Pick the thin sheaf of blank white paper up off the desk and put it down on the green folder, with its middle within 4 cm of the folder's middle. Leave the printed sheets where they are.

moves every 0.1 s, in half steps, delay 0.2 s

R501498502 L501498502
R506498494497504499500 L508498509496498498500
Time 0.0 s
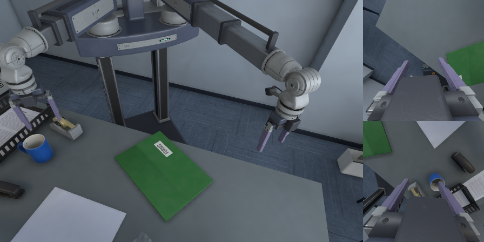C545 R392641381500600500410500456080e399578406 L581641363500600500410500456080e570578386

R514498484493508497500 L520498520490496495500
R521496473487514494500 L534496535483492492500
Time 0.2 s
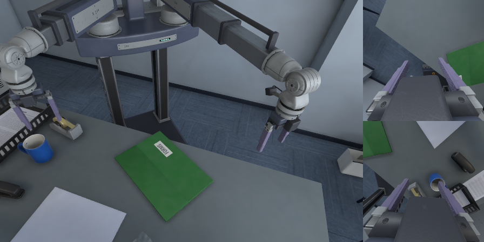C545 R392641381500600500410500456080e399578406 L581641363500600500410500456080e570578386

R527496464483518492500 L545494545479490490500
R532494456479522492500 L553490554475488487500
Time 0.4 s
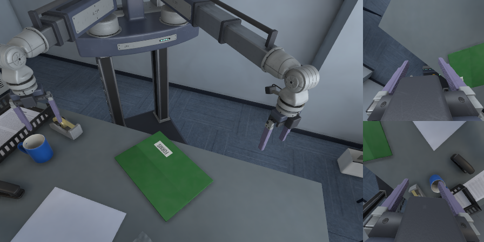C545 R393641380501600498409500458080e399578406 L583641365502600497411500455080e570578389

R537492450477524493500 L558486558473488484500
R539488449477526493500 L560482561472486482500
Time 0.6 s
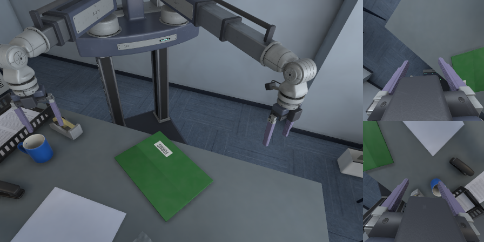C545 R397641375504599491406500466080e400578406 L588640370506599488413500451080e572578397

R539486449475526494500 L561476563471486480500
R538484448475526494500 L561472563471486480500
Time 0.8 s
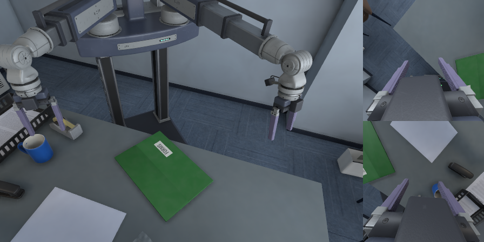C545 R401640370505598482403500474080e402578406 L594639376513597479415500447080e573578408

R539482449475526497500 L563470562473486479500
R538480448475526497500 L563466562474486478500
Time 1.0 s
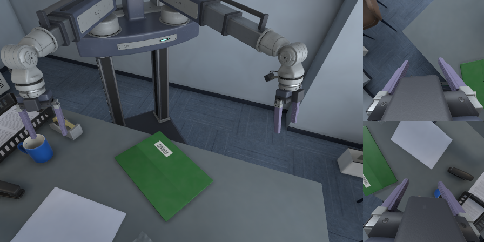C545 R404639365504596474401500483080e405578406 L600637382520593471418500443080e573578419

R539476449473526498500 L563462562474486478500
R539474449474524500500 L561458563474486478500
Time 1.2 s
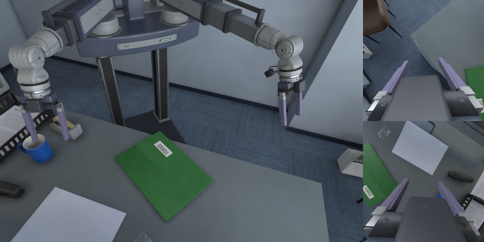C545 R408637360502594466400500492080e409578406 L607634389528589463421500439080e574578429

R539472449475524502500 L560454561474486478500
R538472448475526502500 L561450563475486476500
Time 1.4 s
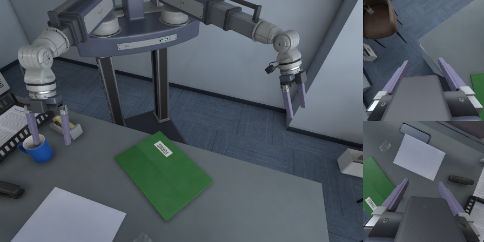C545 R412635354499590457400500501080e414578406 L613630395536583457424500435080e574578439

R537470450475526502500 L560448561477486474500
R537468453476524503500 L557446561478486476500
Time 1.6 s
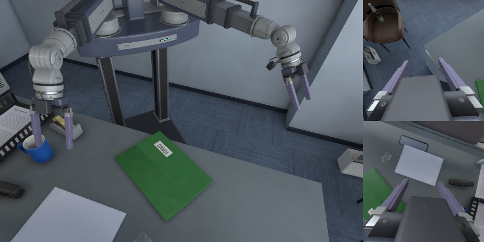C545 R416632349495586450401500510080e419578406 L619626401544576452427499432080e574578447

R535468454477522505500 L554448556479488478500
R529472460482520505500 L546454547483490480500
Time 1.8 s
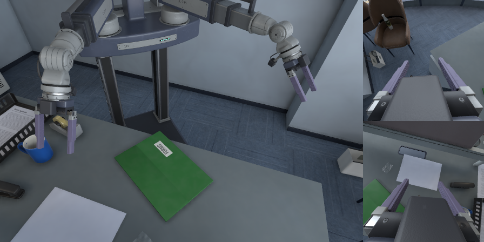C545 R420630344489582443402500519080e424578405 L625621407553568449430500428080e574578455

R523476469486516504500 L535462537488490484500
R514484481490510504500 L522474524491494489500
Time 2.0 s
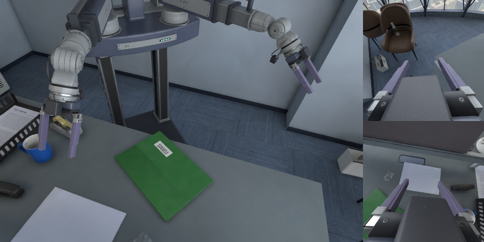C545 R423627339483577439404500527080e430578403 L630616413560560446433500426080e574578462

L509486511
R502496499
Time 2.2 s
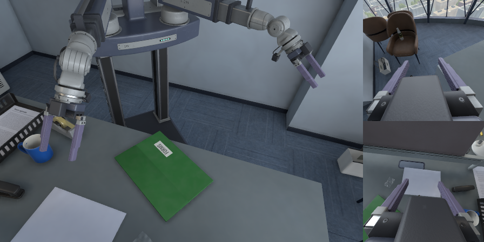C545 R425625337478574436405500532080e435578402 L634613416564554446436500424080e574578466

hold
L500498500
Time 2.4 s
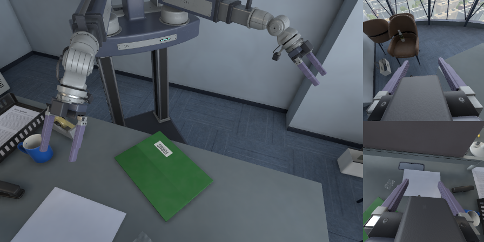C545 R426624336478573436405500533080e436578401 L634612417565553445436500423080e575578467

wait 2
R498498501
hold
R498498501
hold
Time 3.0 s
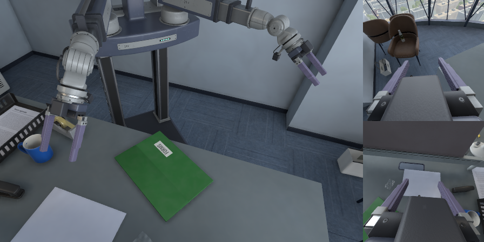C545 R426624336478573436405500532080e436578401 L634612417565553445436500423080e575578467

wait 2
R500500500 L500500500
R500508500e500510500 L500506500e499510498
R500518500e498520501 L500516500e499520498
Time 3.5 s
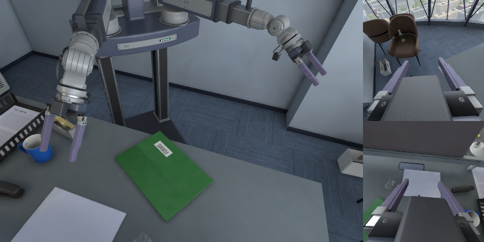C545 R426624336478573436405500532080e436578401 L634612417565553445436500423080e575578467

R500528500e498530501 L500528500e497530499
R500536500e498538501 L500536500e499538498
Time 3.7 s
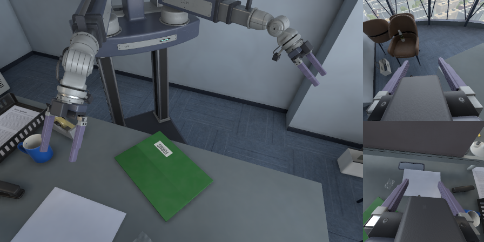C545 R426625336478573436405500532080e436579401 L634613417565553445436500423080e575579467

R500546500e499544498 L500546500e499544498
R500554500e498548497 L498554501e501548497
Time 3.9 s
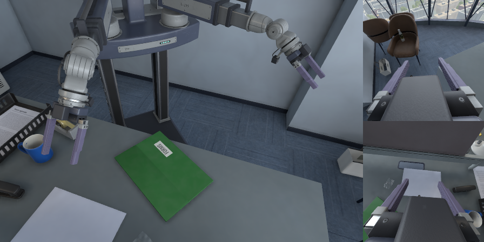C545 R426628336478573436405500532080e436582401 L634616417565553446436500423080e575582467

R498558501e497548495 L498558501e502548496
R498556501e498548497 L500554500e501548497
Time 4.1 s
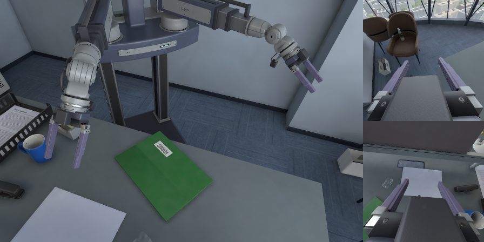C545 R426633336478573436405500532080e436586401 L634621417565553446436500423080e575586467

R500554500e499548498 L500552500e501548497
R500552500496500500500e500548500 L500550500e499548498
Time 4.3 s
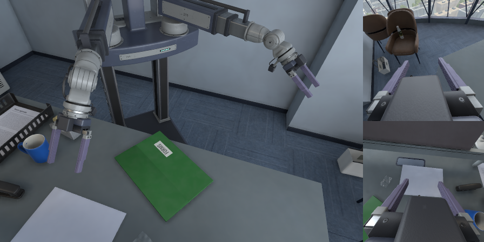C545 R426639336478574437405500532080e436591401 L634626417564554446436500423080e575591467

R500554500e499548498 L500554500e501548497
R498554501e499548498 L500552500e501548497
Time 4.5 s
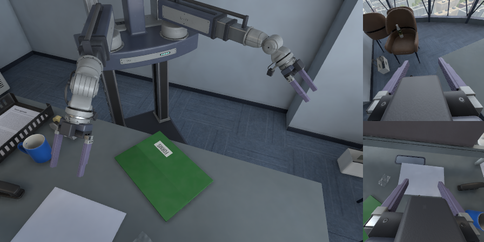C545 R426643336478574437405500532080e436596401 L634630417564554446436500423080e575596467

R500552500e501548497 L500552500e500548500
R500552500e502548499 L498550501e500548500
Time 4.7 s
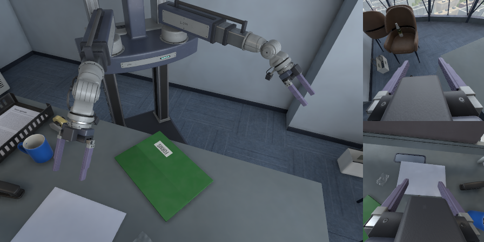C545 R426649336478574437405500532080e436601401 L634637417564555446436500423080e575601467

R500552500e502548499 L501552502e500548500
R500552500e502548499 L501550502e500548500
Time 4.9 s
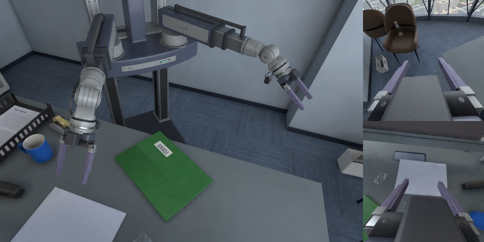C545 R426653336478574437405500532080e436606401 L634640417564555446436500423080e575606467

R500552500e500548500 L500550500e499548498
R500552500e500548500 L498550501e499548498
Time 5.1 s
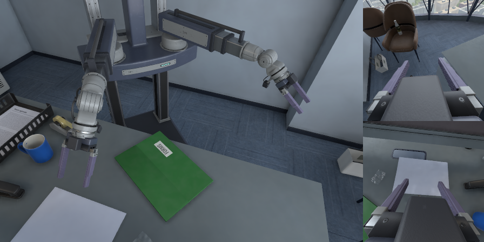C545 R426658336478574437405500532080e436611401 L634645417564554446436500423080e575611467

R500554500e501548497 L500554500e499548498
R500552500e500548500 L500550500e501548497
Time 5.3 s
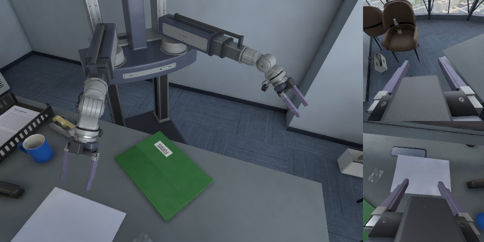C545 R426664336478574437405500532080e436616401 L634651417564554446436500423080e575616467

R500554500e500548500 L500552500e499548498
R498552501e500548500 L498550501e499548498
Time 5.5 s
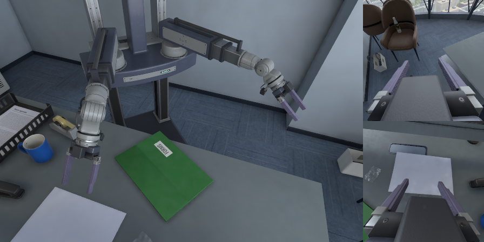C545 R426669336478574437405500532080e436621401 L634657417564555446436500423080e575621467

R498554501e500548500 L500552500e499548498
R500552500e500548500 L500550500e499548498
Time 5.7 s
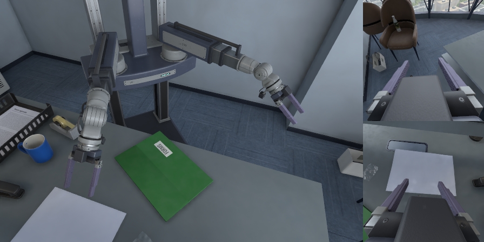C545 R426674336478574437405500532080e436626401 L634662417564554446436500423080e575626467

R500552500e502548499 L500550500e499548498
R501550502e501548502 L500548500e497548499
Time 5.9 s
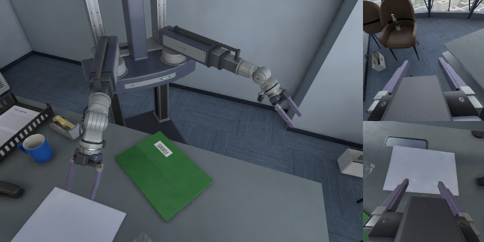C545 R426679336478574437405500532080e435631401 L634666417564554446436500423080e575631467

R501544502e502548503 L500544500e498548501
R500536500e503544505 L500536500e497544502
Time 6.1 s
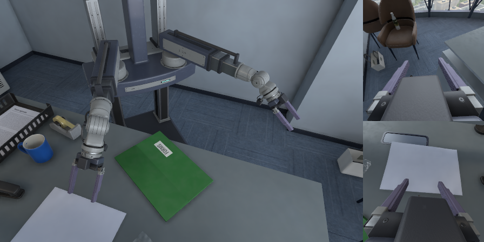C545 R426684336478574436405500532080e436636401 L634671417564554446436500423080e575636467

R500526500e501530502 L498524501e497530502
R500514500e500516500 L498512501e498516501
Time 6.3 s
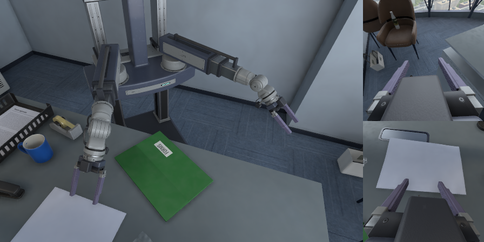C545 R426688336478573436405500532080e436641401 L634676417565553446436500423080e575641467

hold
hold
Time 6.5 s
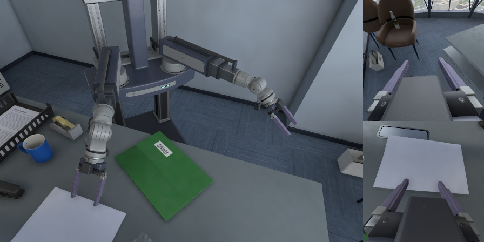C545 R426690336478573435405500532080e436645402 L634678417565553445436500423080e574645467

hold
R498510497508500497500
R496522493516500495500
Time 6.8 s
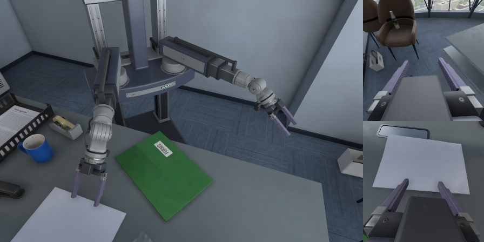C545 R426691336478573435405500532080e436645402 L634678417565553445436500423080e574645467

R496526493517500494500
R498520497516500495500
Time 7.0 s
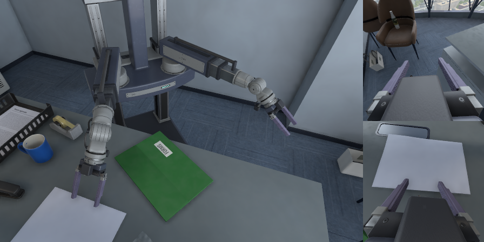C545 R426692336479575438405500532080e436645401 L634678417565553445436500423080e574645467

R498514501512500497500
R498510501510500496500
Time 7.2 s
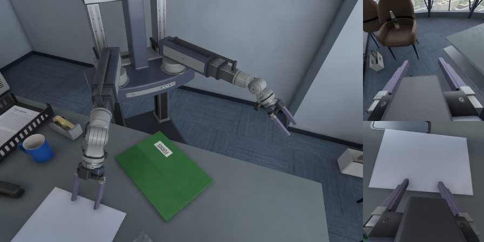C545 R425695335481579442405500532080e435645397 L634678417565553445436500423080e574645467

L501500497
hold
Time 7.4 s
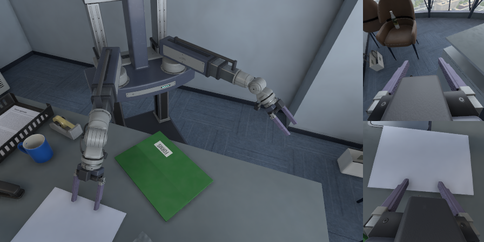C545 R425695335481581444405500532080e434645395 L634678417565553445436500423080e574645467

R500510500
hold
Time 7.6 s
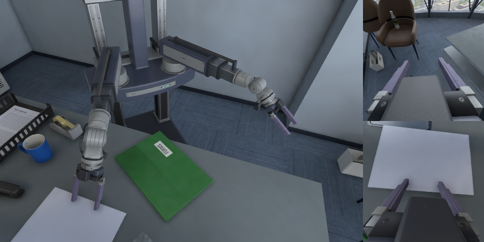C545 R425695335481581444405500532080e434645394 L634678417565553445436500423080e574645467

hold
R498510501506500498490
R498510501506500498490
R498510501506500498490
hold
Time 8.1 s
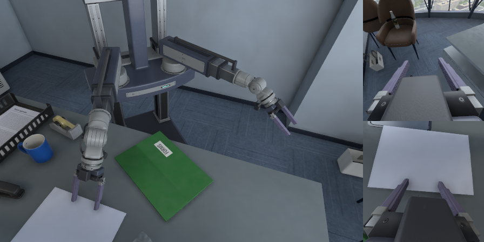C545 R425695335481581444405500532080e434645394 L634678417565553445436500423080e575645467

R500510500508500497490
R499510498506502498490
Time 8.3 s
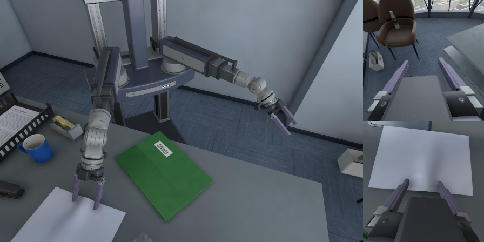C545 R425695335481581444405500532072e434645395 L634678417565553445436500423080e575645467

R499510498506502498490
R499510498505500497490
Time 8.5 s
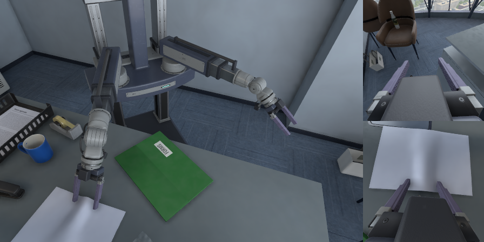C545 R425695335481581444405500532072e434645395 L634678417565553445436500423080e575645467

R499510498505500497490
R499510498506500498490
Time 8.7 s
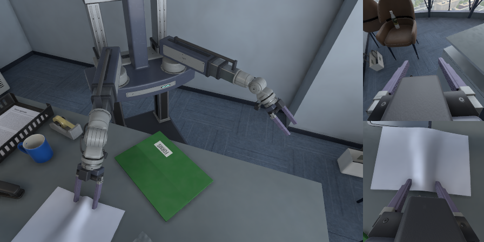C545 R425695336481581445405500532064e434645394 L634678417565553445436500423080e575645467

R499510498506500498490
R498510497505500497490
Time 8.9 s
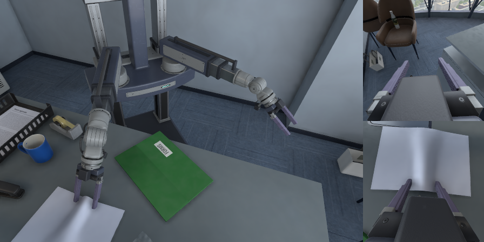C545 R425695336481581445405500532063e434645395 L634678417565553445436500423080e575645467

R498510497505502497490
R500510496505502497490
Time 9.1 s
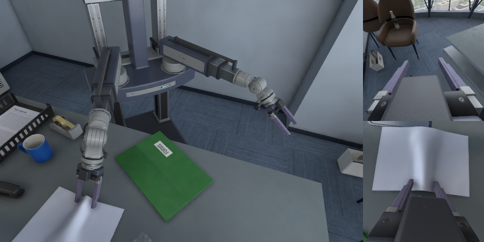C545 R425695336481581445405500532051e434645395 L634678417565553445436500423080e575645467

R500510496506500498490
R500510496505500497490
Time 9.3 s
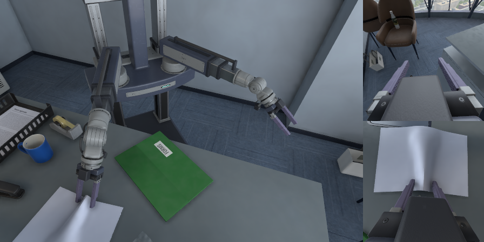C545 R425695336481581445405500532043e434645395 L634678417565553445436500423080e575645467

R500510496505500497490
R498510497505500497490
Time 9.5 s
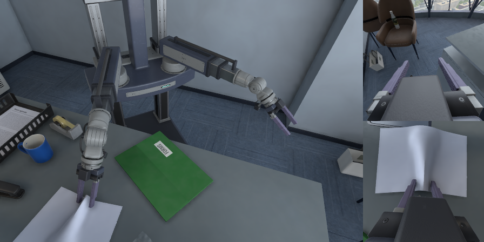C545 R425695336481581445405500532039e434645394 L634678417565553445436500423080e575645467

R500510496505500497490
R500510496505502497490
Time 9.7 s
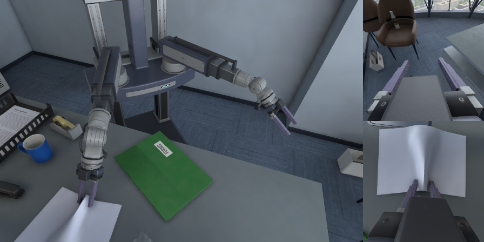C545 R425695336481581445405500532027e434645395 L634678417565553445436500423080e575645467

R500510496505502497490
R501510497505500497492
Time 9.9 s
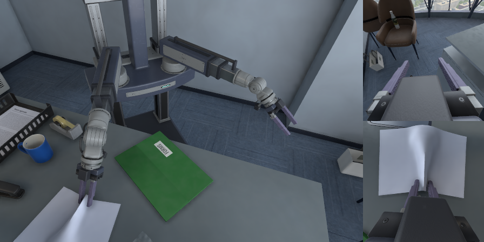C545 R425695336481581445405500532019e434645395 L634678417565553445436500423080e575645467

R502510496505500497492
R501510494505500497494
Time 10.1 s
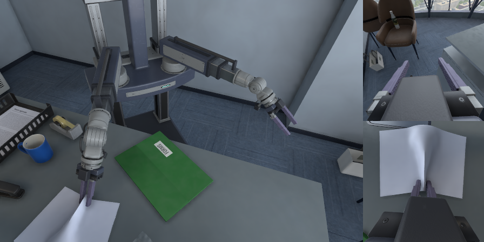C545 R425695336481581445405500532012e434645395 L634678417565553445436500423080e575645467

R500510496505500497495
hold
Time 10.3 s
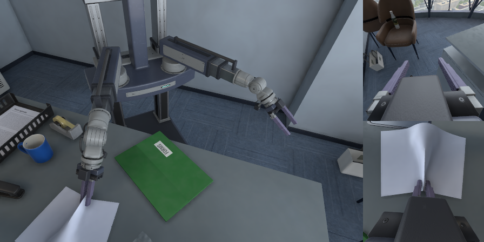C545 R425695336481581445405500532010e434645395 L634678417565553445436500423080e575645467

hold
hold
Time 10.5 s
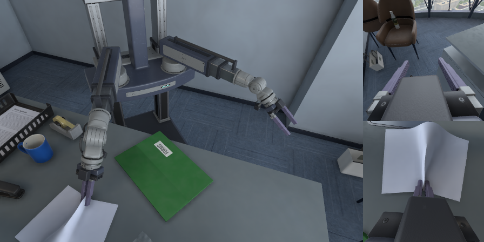C545 R425695336481581445405500532006e434645395 L634678417565553445436500423080e575645467

R500506496 L498498497
R500496496e500488493 L498486497e497488499
R500478496e500470493 L500468496e497470499
R500456496502502499490e501456494 L501450497e497456499
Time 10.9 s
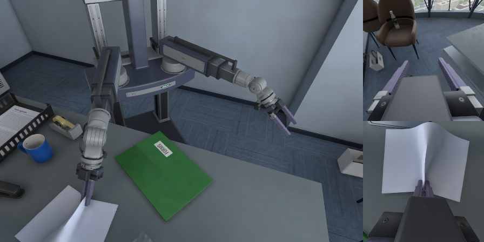C545 R425695336482581445405500531006e434645395 L634678417565553445436500423080e575645467

R500440500e502450503 L501438502e497450502
R501434502500500500500e504450510 L499434503e495450503
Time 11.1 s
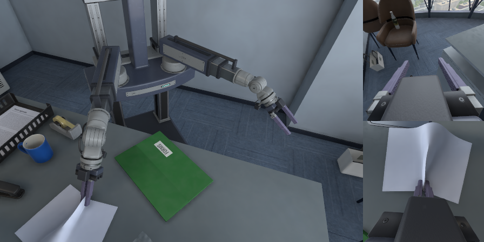C545 R425694335482582446405500532006e434642394 L634676417565553445436500423080e574642467

R501438502e503450508 L498438501e497450502
R500442500e501452502 L500444500e497452499
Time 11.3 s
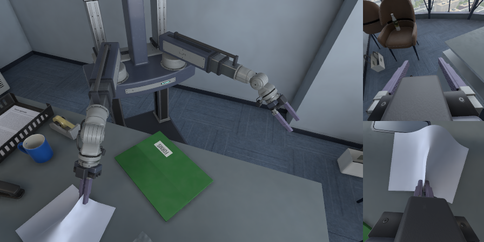C545 R425690335482582446405500532005e434637394 L634672417565553445436500423080e574637467

R500442500e501452502 L500446500e499452498
R498444501e501452502 L500446500e499452498
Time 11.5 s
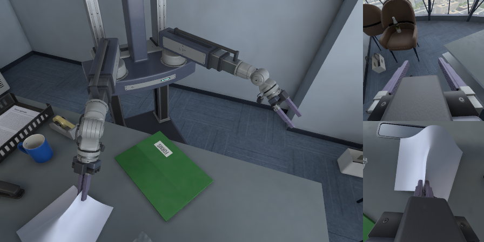C545 R425685335481582445405500532005e434632395 L634666417566551445436500423080e574632468

R498450501e499452498 L500452500e501452497
R500466500e498464494 L500468500e502464496
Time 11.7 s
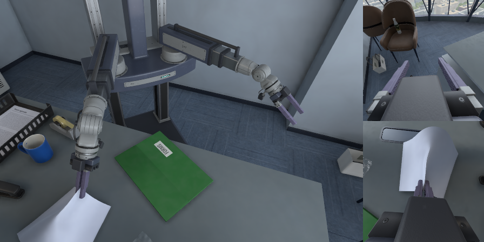C545 R425678335481582445405500532005e434627394 L634660417566552445436500423080e574627467

R500484500
R500496500
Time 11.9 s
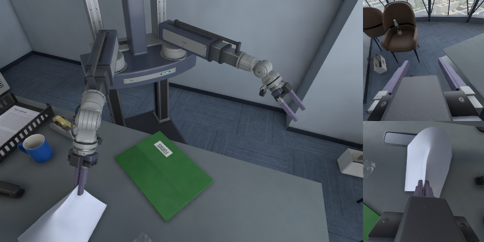C545 R425674335482582446405500532005e434622394 L634655417565552445436500423080e574622467

hold
hold
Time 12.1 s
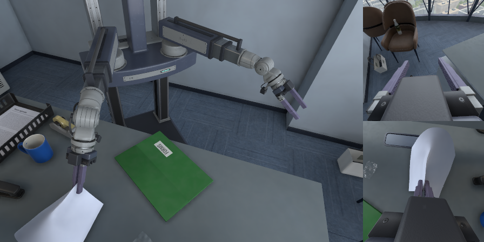C545 R425672335482583447405500532005e434620394 L634653417565553445436500423080e574620467

hold
hold
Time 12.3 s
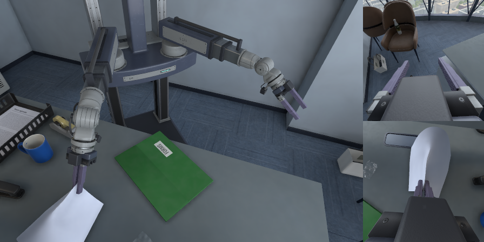C545 R425672335482583447405500532005e434620394 L634653417565553445436500423080e574620467

hold
hold
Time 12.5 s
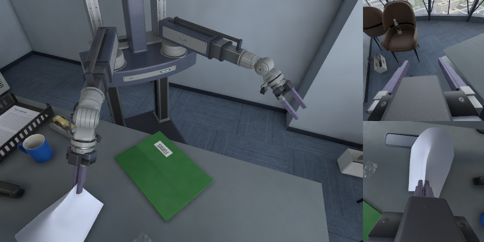C545 R425672335482583447405500532005e434620394 L634653417565553445436500423080e574620467

hold
hold
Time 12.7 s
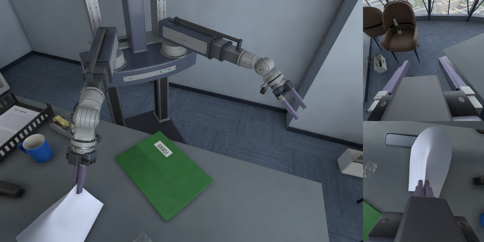C545 R425672335482583447405500532005e434620394 L634653417565553445436500423080e574620467

hold
hold
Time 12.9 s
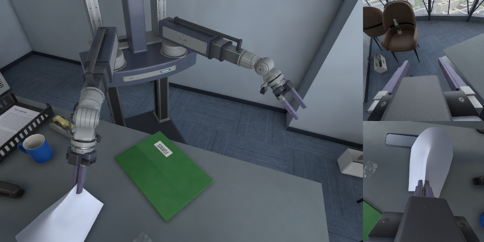C545 R425672335482583447405500532005e434620394 L634653417565553445436500423080e574620467

hold
hold
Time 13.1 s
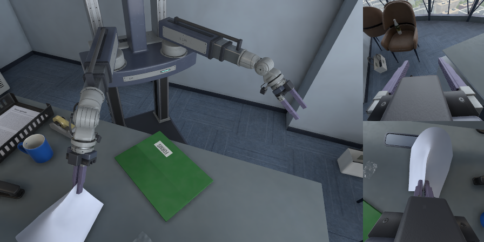C545 R425672335482583447405500532005e434620394 L634653417565553445436500423080e574620467

hold
R501486502490500504500
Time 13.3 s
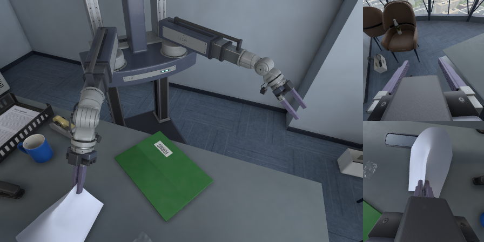C545 R425672335482583447405500532005e434620394 L634653417565553445436500423080e574620467

R503474501483500506500
R509466504475500502500
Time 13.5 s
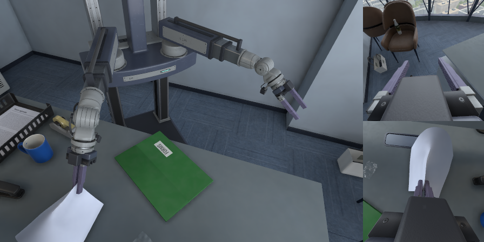C545 R425672335482583447405500532005e434620394 L634653417565553445436500423080e574620467

R519466504473502496500
R539474509477502486500
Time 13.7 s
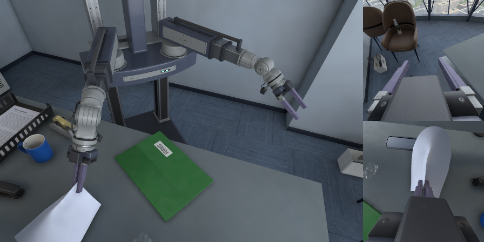C545 R425670335480579442405500532005e435620396 L634653417565553445436500423080e574620467

R558482513482502478500
R577486520486502474500
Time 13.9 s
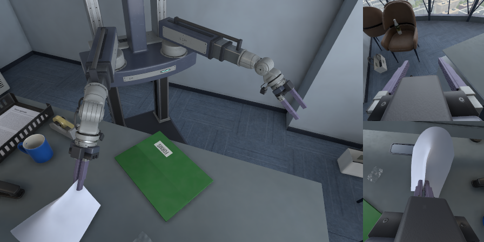C545 R427667336481574436406504533005e435620401 L634653417565553445436500423080e574620467

R587488525489504471500
R594488533490504473500
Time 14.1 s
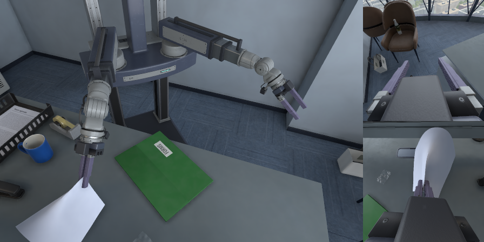C545 R433665337485571431406513533005e437620404 L634653417565553445436500423080e574620467

R598488539491504478500
R601490547494502487500
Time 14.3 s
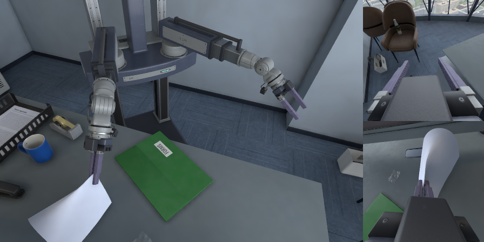C545 R441664339491570429409523534005e441620408 L634653417565553445436500423080e574620467

R600494553496502493500
R600496560498504497500
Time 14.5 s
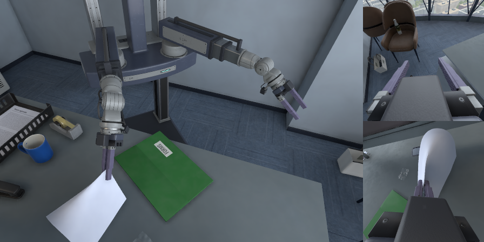C545 R449663342495569427411529534005e447620413 L634653417565553445436500423080e574620467

R598498566499504498500
R594498570500504500500
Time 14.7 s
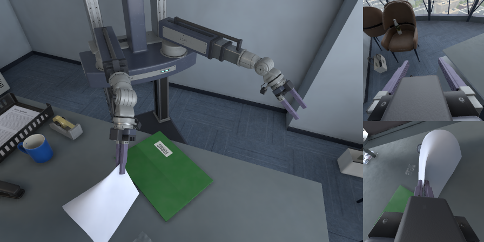C545 R462662348497567426412534535005e454620418 L634653417565553445436500423080e574620467

R591500577
R585498581500504500500
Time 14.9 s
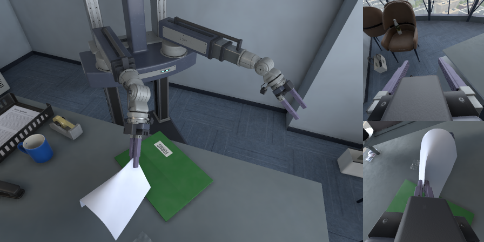C545 R472662355496567426413534536005e462620423 L634653417565553446436500423080e574620467

R580498584499504498500
R572498584499504498500
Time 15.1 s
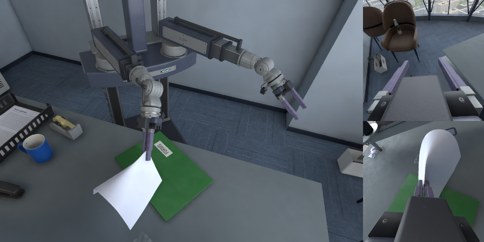C545 R481662363494567426414534537005e469620429 L634653417565553446436500423080e574620467

R561500582
R550504572503502498500
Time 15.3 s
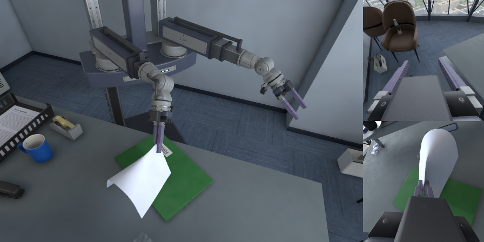C545 R487662369494567426414534538005e476620436 L634653417565553445436500423080e574620467

R539510558507500496500
R530518540511498495500
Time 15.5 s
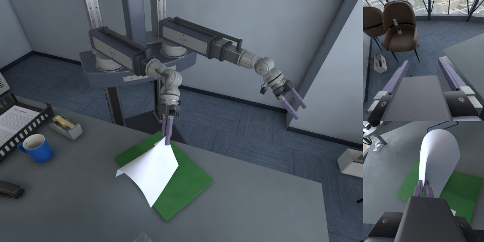C545 R496662380493567426415534539005e481620442 L634653417565553445436500423080e574620467

R519524526516496495500
R505528516518494495500
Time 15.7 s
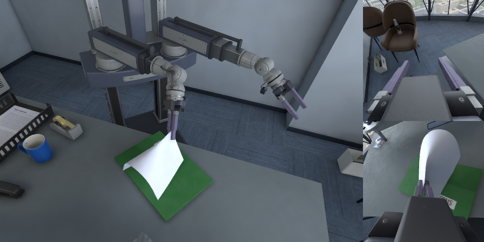C545 R500663386494569428415534540005e484620446 L634653417565553445436500423080e574620467

R495526510519494500500
R488522507517498513500
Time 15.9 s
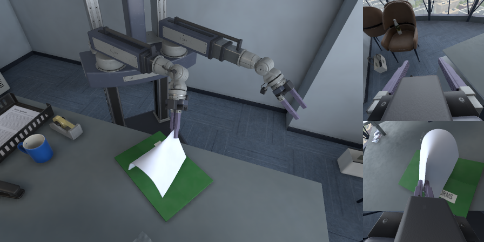C545 R503666389496572431415534541005e485620447 L634653417565553445436500423080e574620467

R489518505518500524500
R489514505517500530500
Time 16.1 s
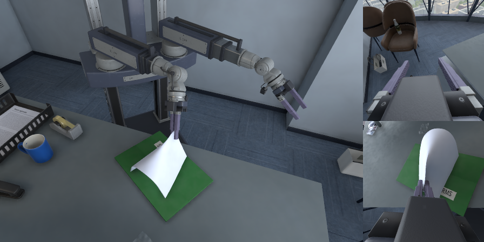C545 R503668390498576435415532541005e484620445 L634653417565553445436500423080e574620467

R489510505517500530500
R489504505514500526500
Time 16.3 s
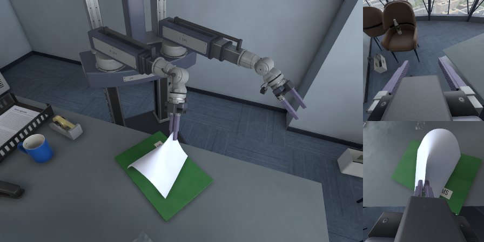C545 R501670391492580441412522542005e486620443 L634653417565553445436500423080e574620467

R492500503511502521500
hold
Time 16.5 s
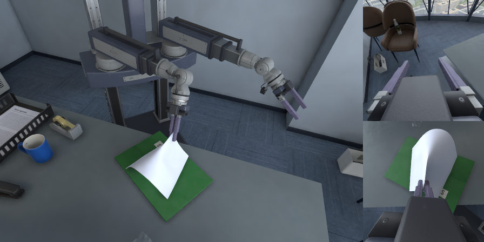C545 R500672391484582445410511543005e490620441 L634653417565553445436500423080e575620467

R498498501
R498498501501500502500
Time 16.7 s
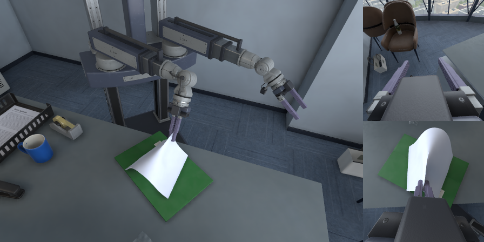C545 R499672392477583449410502544005e494620439 L634653417565553445436500423080e575620467

hold
hold
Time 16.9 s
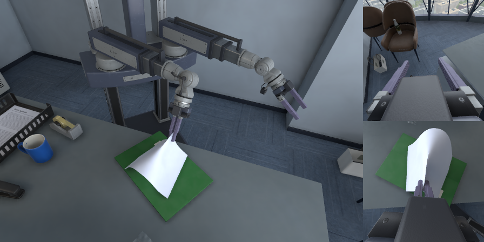C545 R499672392476583450410500544005e494620438 L634653417565553445436500423080e574620467

hold
hold
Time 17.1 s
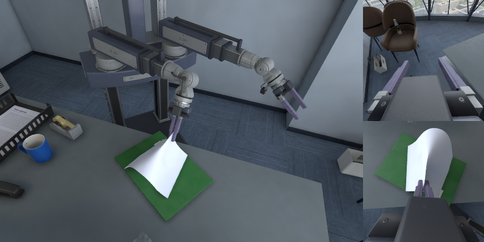C545 R499672392475583450410500544005e495620438 L634653417565553445436500423080e574620467

hold
hold
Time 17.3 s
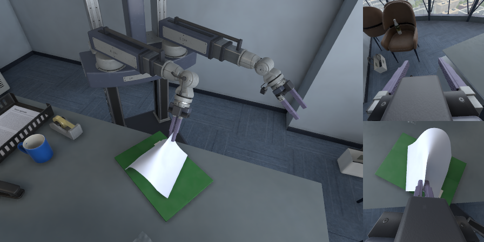C545 R499672392475583450410500544005e495620438 L634653417565553445436500423080e574620467

R500502500 L500502500
R500516500e500518500 L500516500e499518498
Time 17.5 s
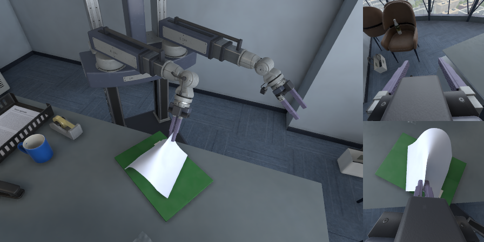C545 R499672392475583450410500544005e495620438 L634653417565553445436500423080e574620467

R500534500e500534500 L500534500e499534498
R499550498e497546499 L498550501e501546497
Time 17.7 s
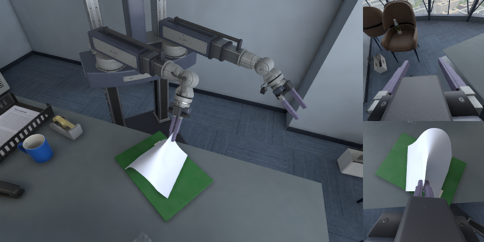C545 R499672392475583450410500544005e495620438 L634653417565553445436500423080e575620467

R497558499e497548495 L497558499e502548496
R498558501e495548496 L499556498e502548496
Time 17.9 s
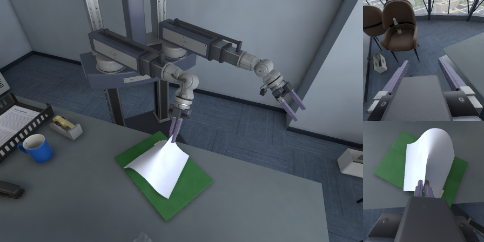C545 R499675392475583450410500544005e495623438 L635657417565553446436500423080e575623467

R500556500e496548498 L500554500e501548497
R500550500e500548500 L500546500e498548501
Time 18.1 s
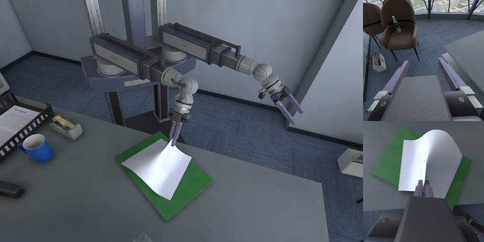C545 R499681392476583451410500544005e494628438 L634662417564554446436500423080e575628467

R500536500e500540504 L498532501e495540503
hold
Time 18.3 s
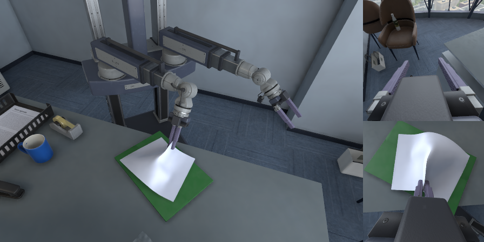C545 R499686392476584451410500544005e494633438 L634668417564554446436500423080e575633467

hold
hold
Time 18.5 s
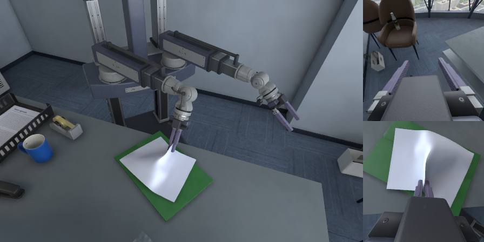C545 R499689392475583450410500544005e495638438 L635671417564554446436500423080e575638467

hold
hold
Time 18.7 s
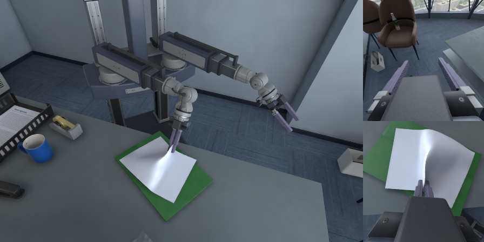C545 R499690392475582449410499544005e495639438 L634672417565553445436500423080e574639467

hold
R498502501501500497511
R498504501503500498523
R499508498507500496500
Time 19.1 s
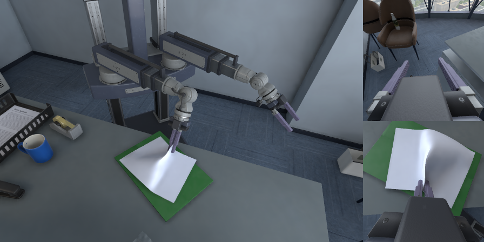C545 R499690392475583450410499544005e495639438 L634672417565553445436500423080e574639467

R499512498508500495535
R499514498512500493500
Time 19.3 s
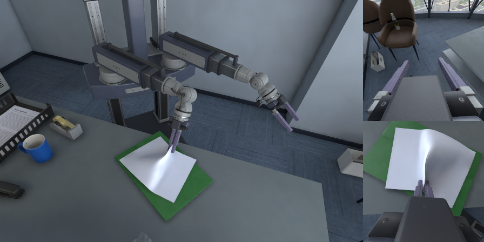C545 R499691392476583450410500544005e494639438 L634672417565553445436500423080e574639467

R499514498513500494537
R500512500511500495500
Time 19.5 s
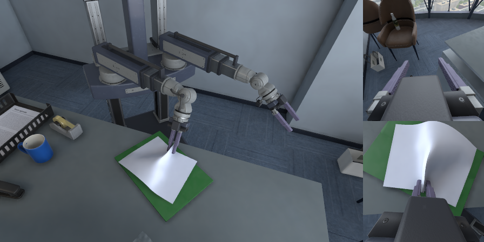C545 R499692392477585452410500544017e494639437 L634672417565553445436500423080e574639467

R500508500508500497533
R500506500505500497500
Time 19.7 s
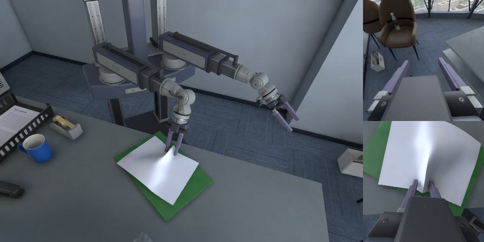C545 R499693392479587456410500544035e493639435 L634672417565553445436500423080e574639467

R499506498
hold
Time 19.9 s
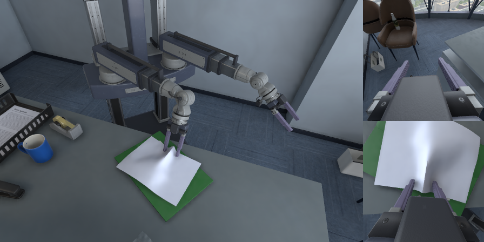C545 R499694392479588458410500544052e493638434 L634672417565553445436500423080e575638467

R497506499503500498514
hold
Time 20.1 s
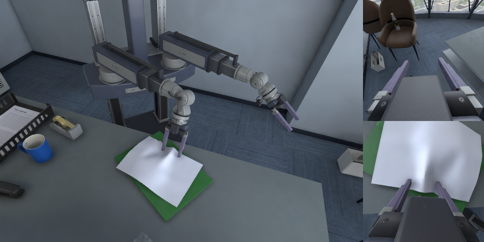C545 R499694392480589458410500544066e493638434 L634672417565553445436500423080e574638467

hold
R501502497500500500500
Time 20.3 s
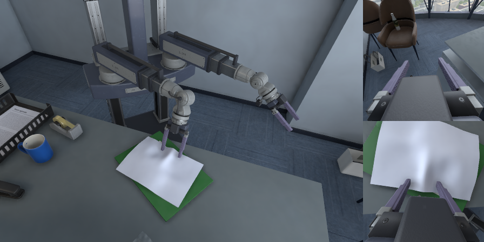C545 R499694392479588458410500544074e493638434 L634672417565553445436500423080e574638467

hold
hold
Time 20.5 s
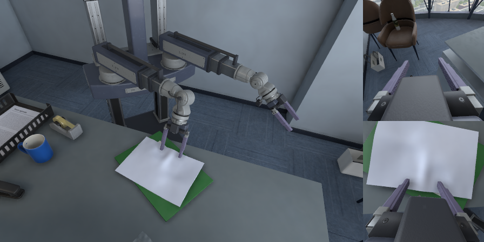C545 R499694392479588458410500544076e493638434 L634672417565553445436500423080e574638467

hold
hold
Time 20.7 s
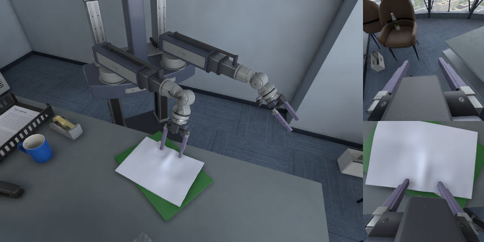C545 R499694392479588457410500544078e493639434 L634672417565553445436500423080e574639467

R501502497502500499497
R501502497502500499505
R501500494
R502498492500500500500
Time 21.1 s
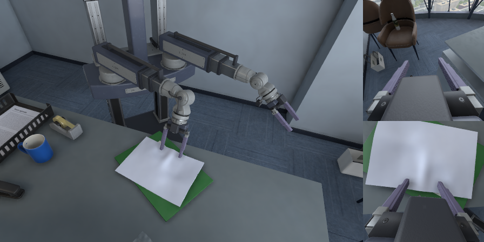C545 R499694392479588457410500544078e493639434 L634672417565553445436500423080e574639467

R503492493495500503500
R502482496487500506500
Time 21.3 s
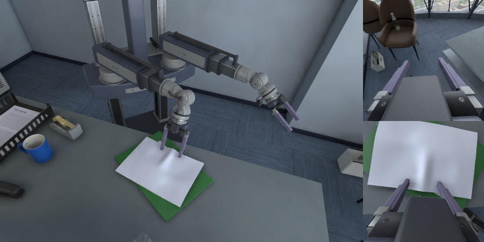C545 R499694392479588457410500544075e493639434 L634672417565553445436500423080e574639467

R505472508480500510500
R511466524479500511500
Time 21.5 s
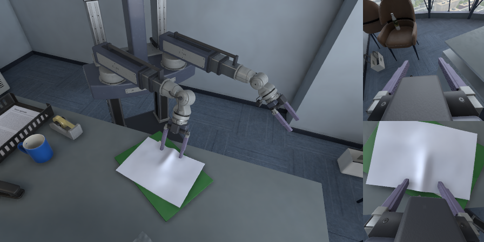C545 R499694392479588457410500544079e493639435 L634672417565553445436500423080e574639467

R516464537478500509500
R522464545478500509500
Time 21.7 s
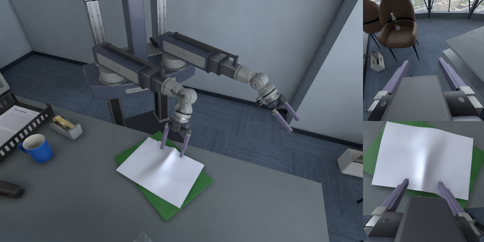C545 R500691392476583451410500544080e495639438 L634672417565553445436500423080e574639467

R522468550482500509500
R523474547485500507500
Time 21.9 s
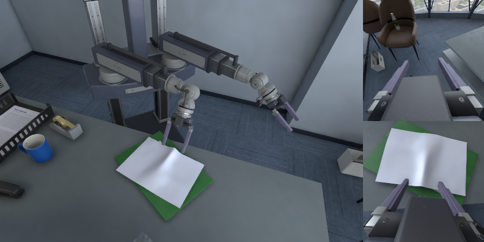C545 R501689394473580446410500544080e498639444 L634672417565553445436500423080e574639467

R517480539489500505500
R513486527
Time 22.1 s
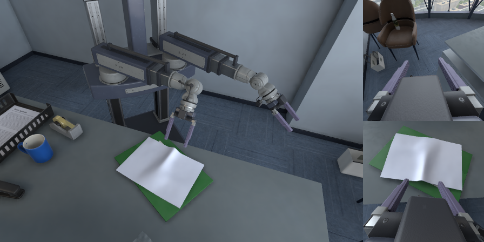C545 R504685400470573439410500544080e501639450 L634672417565553445436500423080e574639467

R508492516497500502500
hold
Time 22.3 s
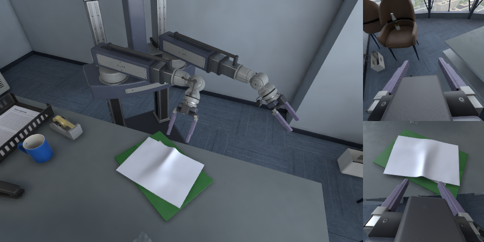C545 R506682405469570436410500544080e503639455 L634672417565553445436500423080e574639467

hold
hold
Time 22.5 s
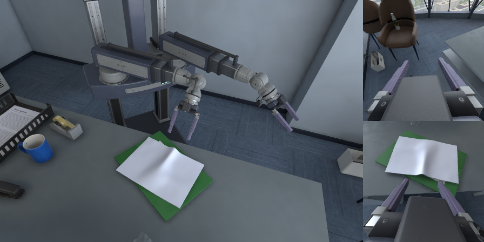C545 R507682407468569435410500544080e504639457 L634672417565553445436500423080e574639467

hold
hold
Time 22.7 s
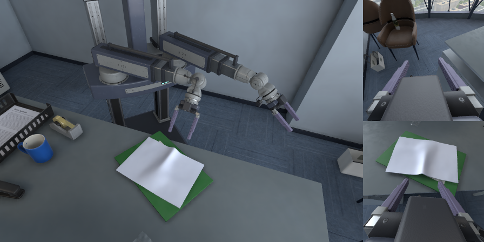C545 R507682407468568434410500544080e504639458 L634672417565553445436500423080e574639467

hold
hold
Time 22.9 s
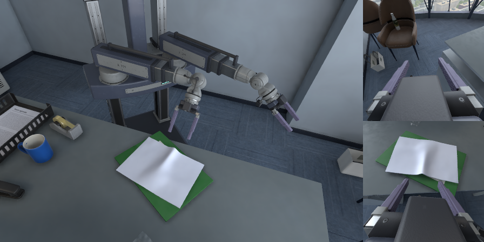C545 R507682407468569435410500544080e504639458 L634672417565553445436500423080e574639467

hold
hold
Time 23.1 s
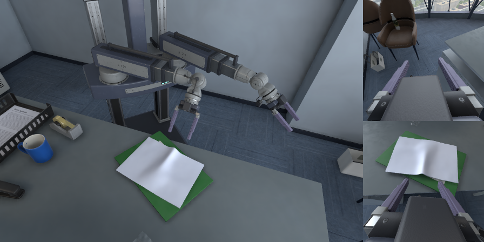C545 R507682407468569435410500544080e504639458 L634672417565553445436500423080e574639467

hold
hold
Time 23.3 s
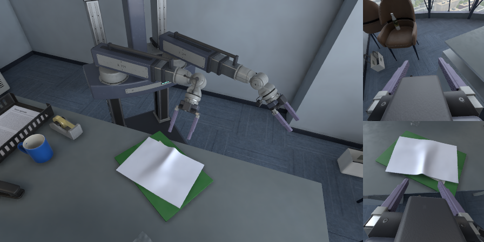C545 R507682407468569435410500544080e504639458 L634672417565553445436500423080e574639467

done
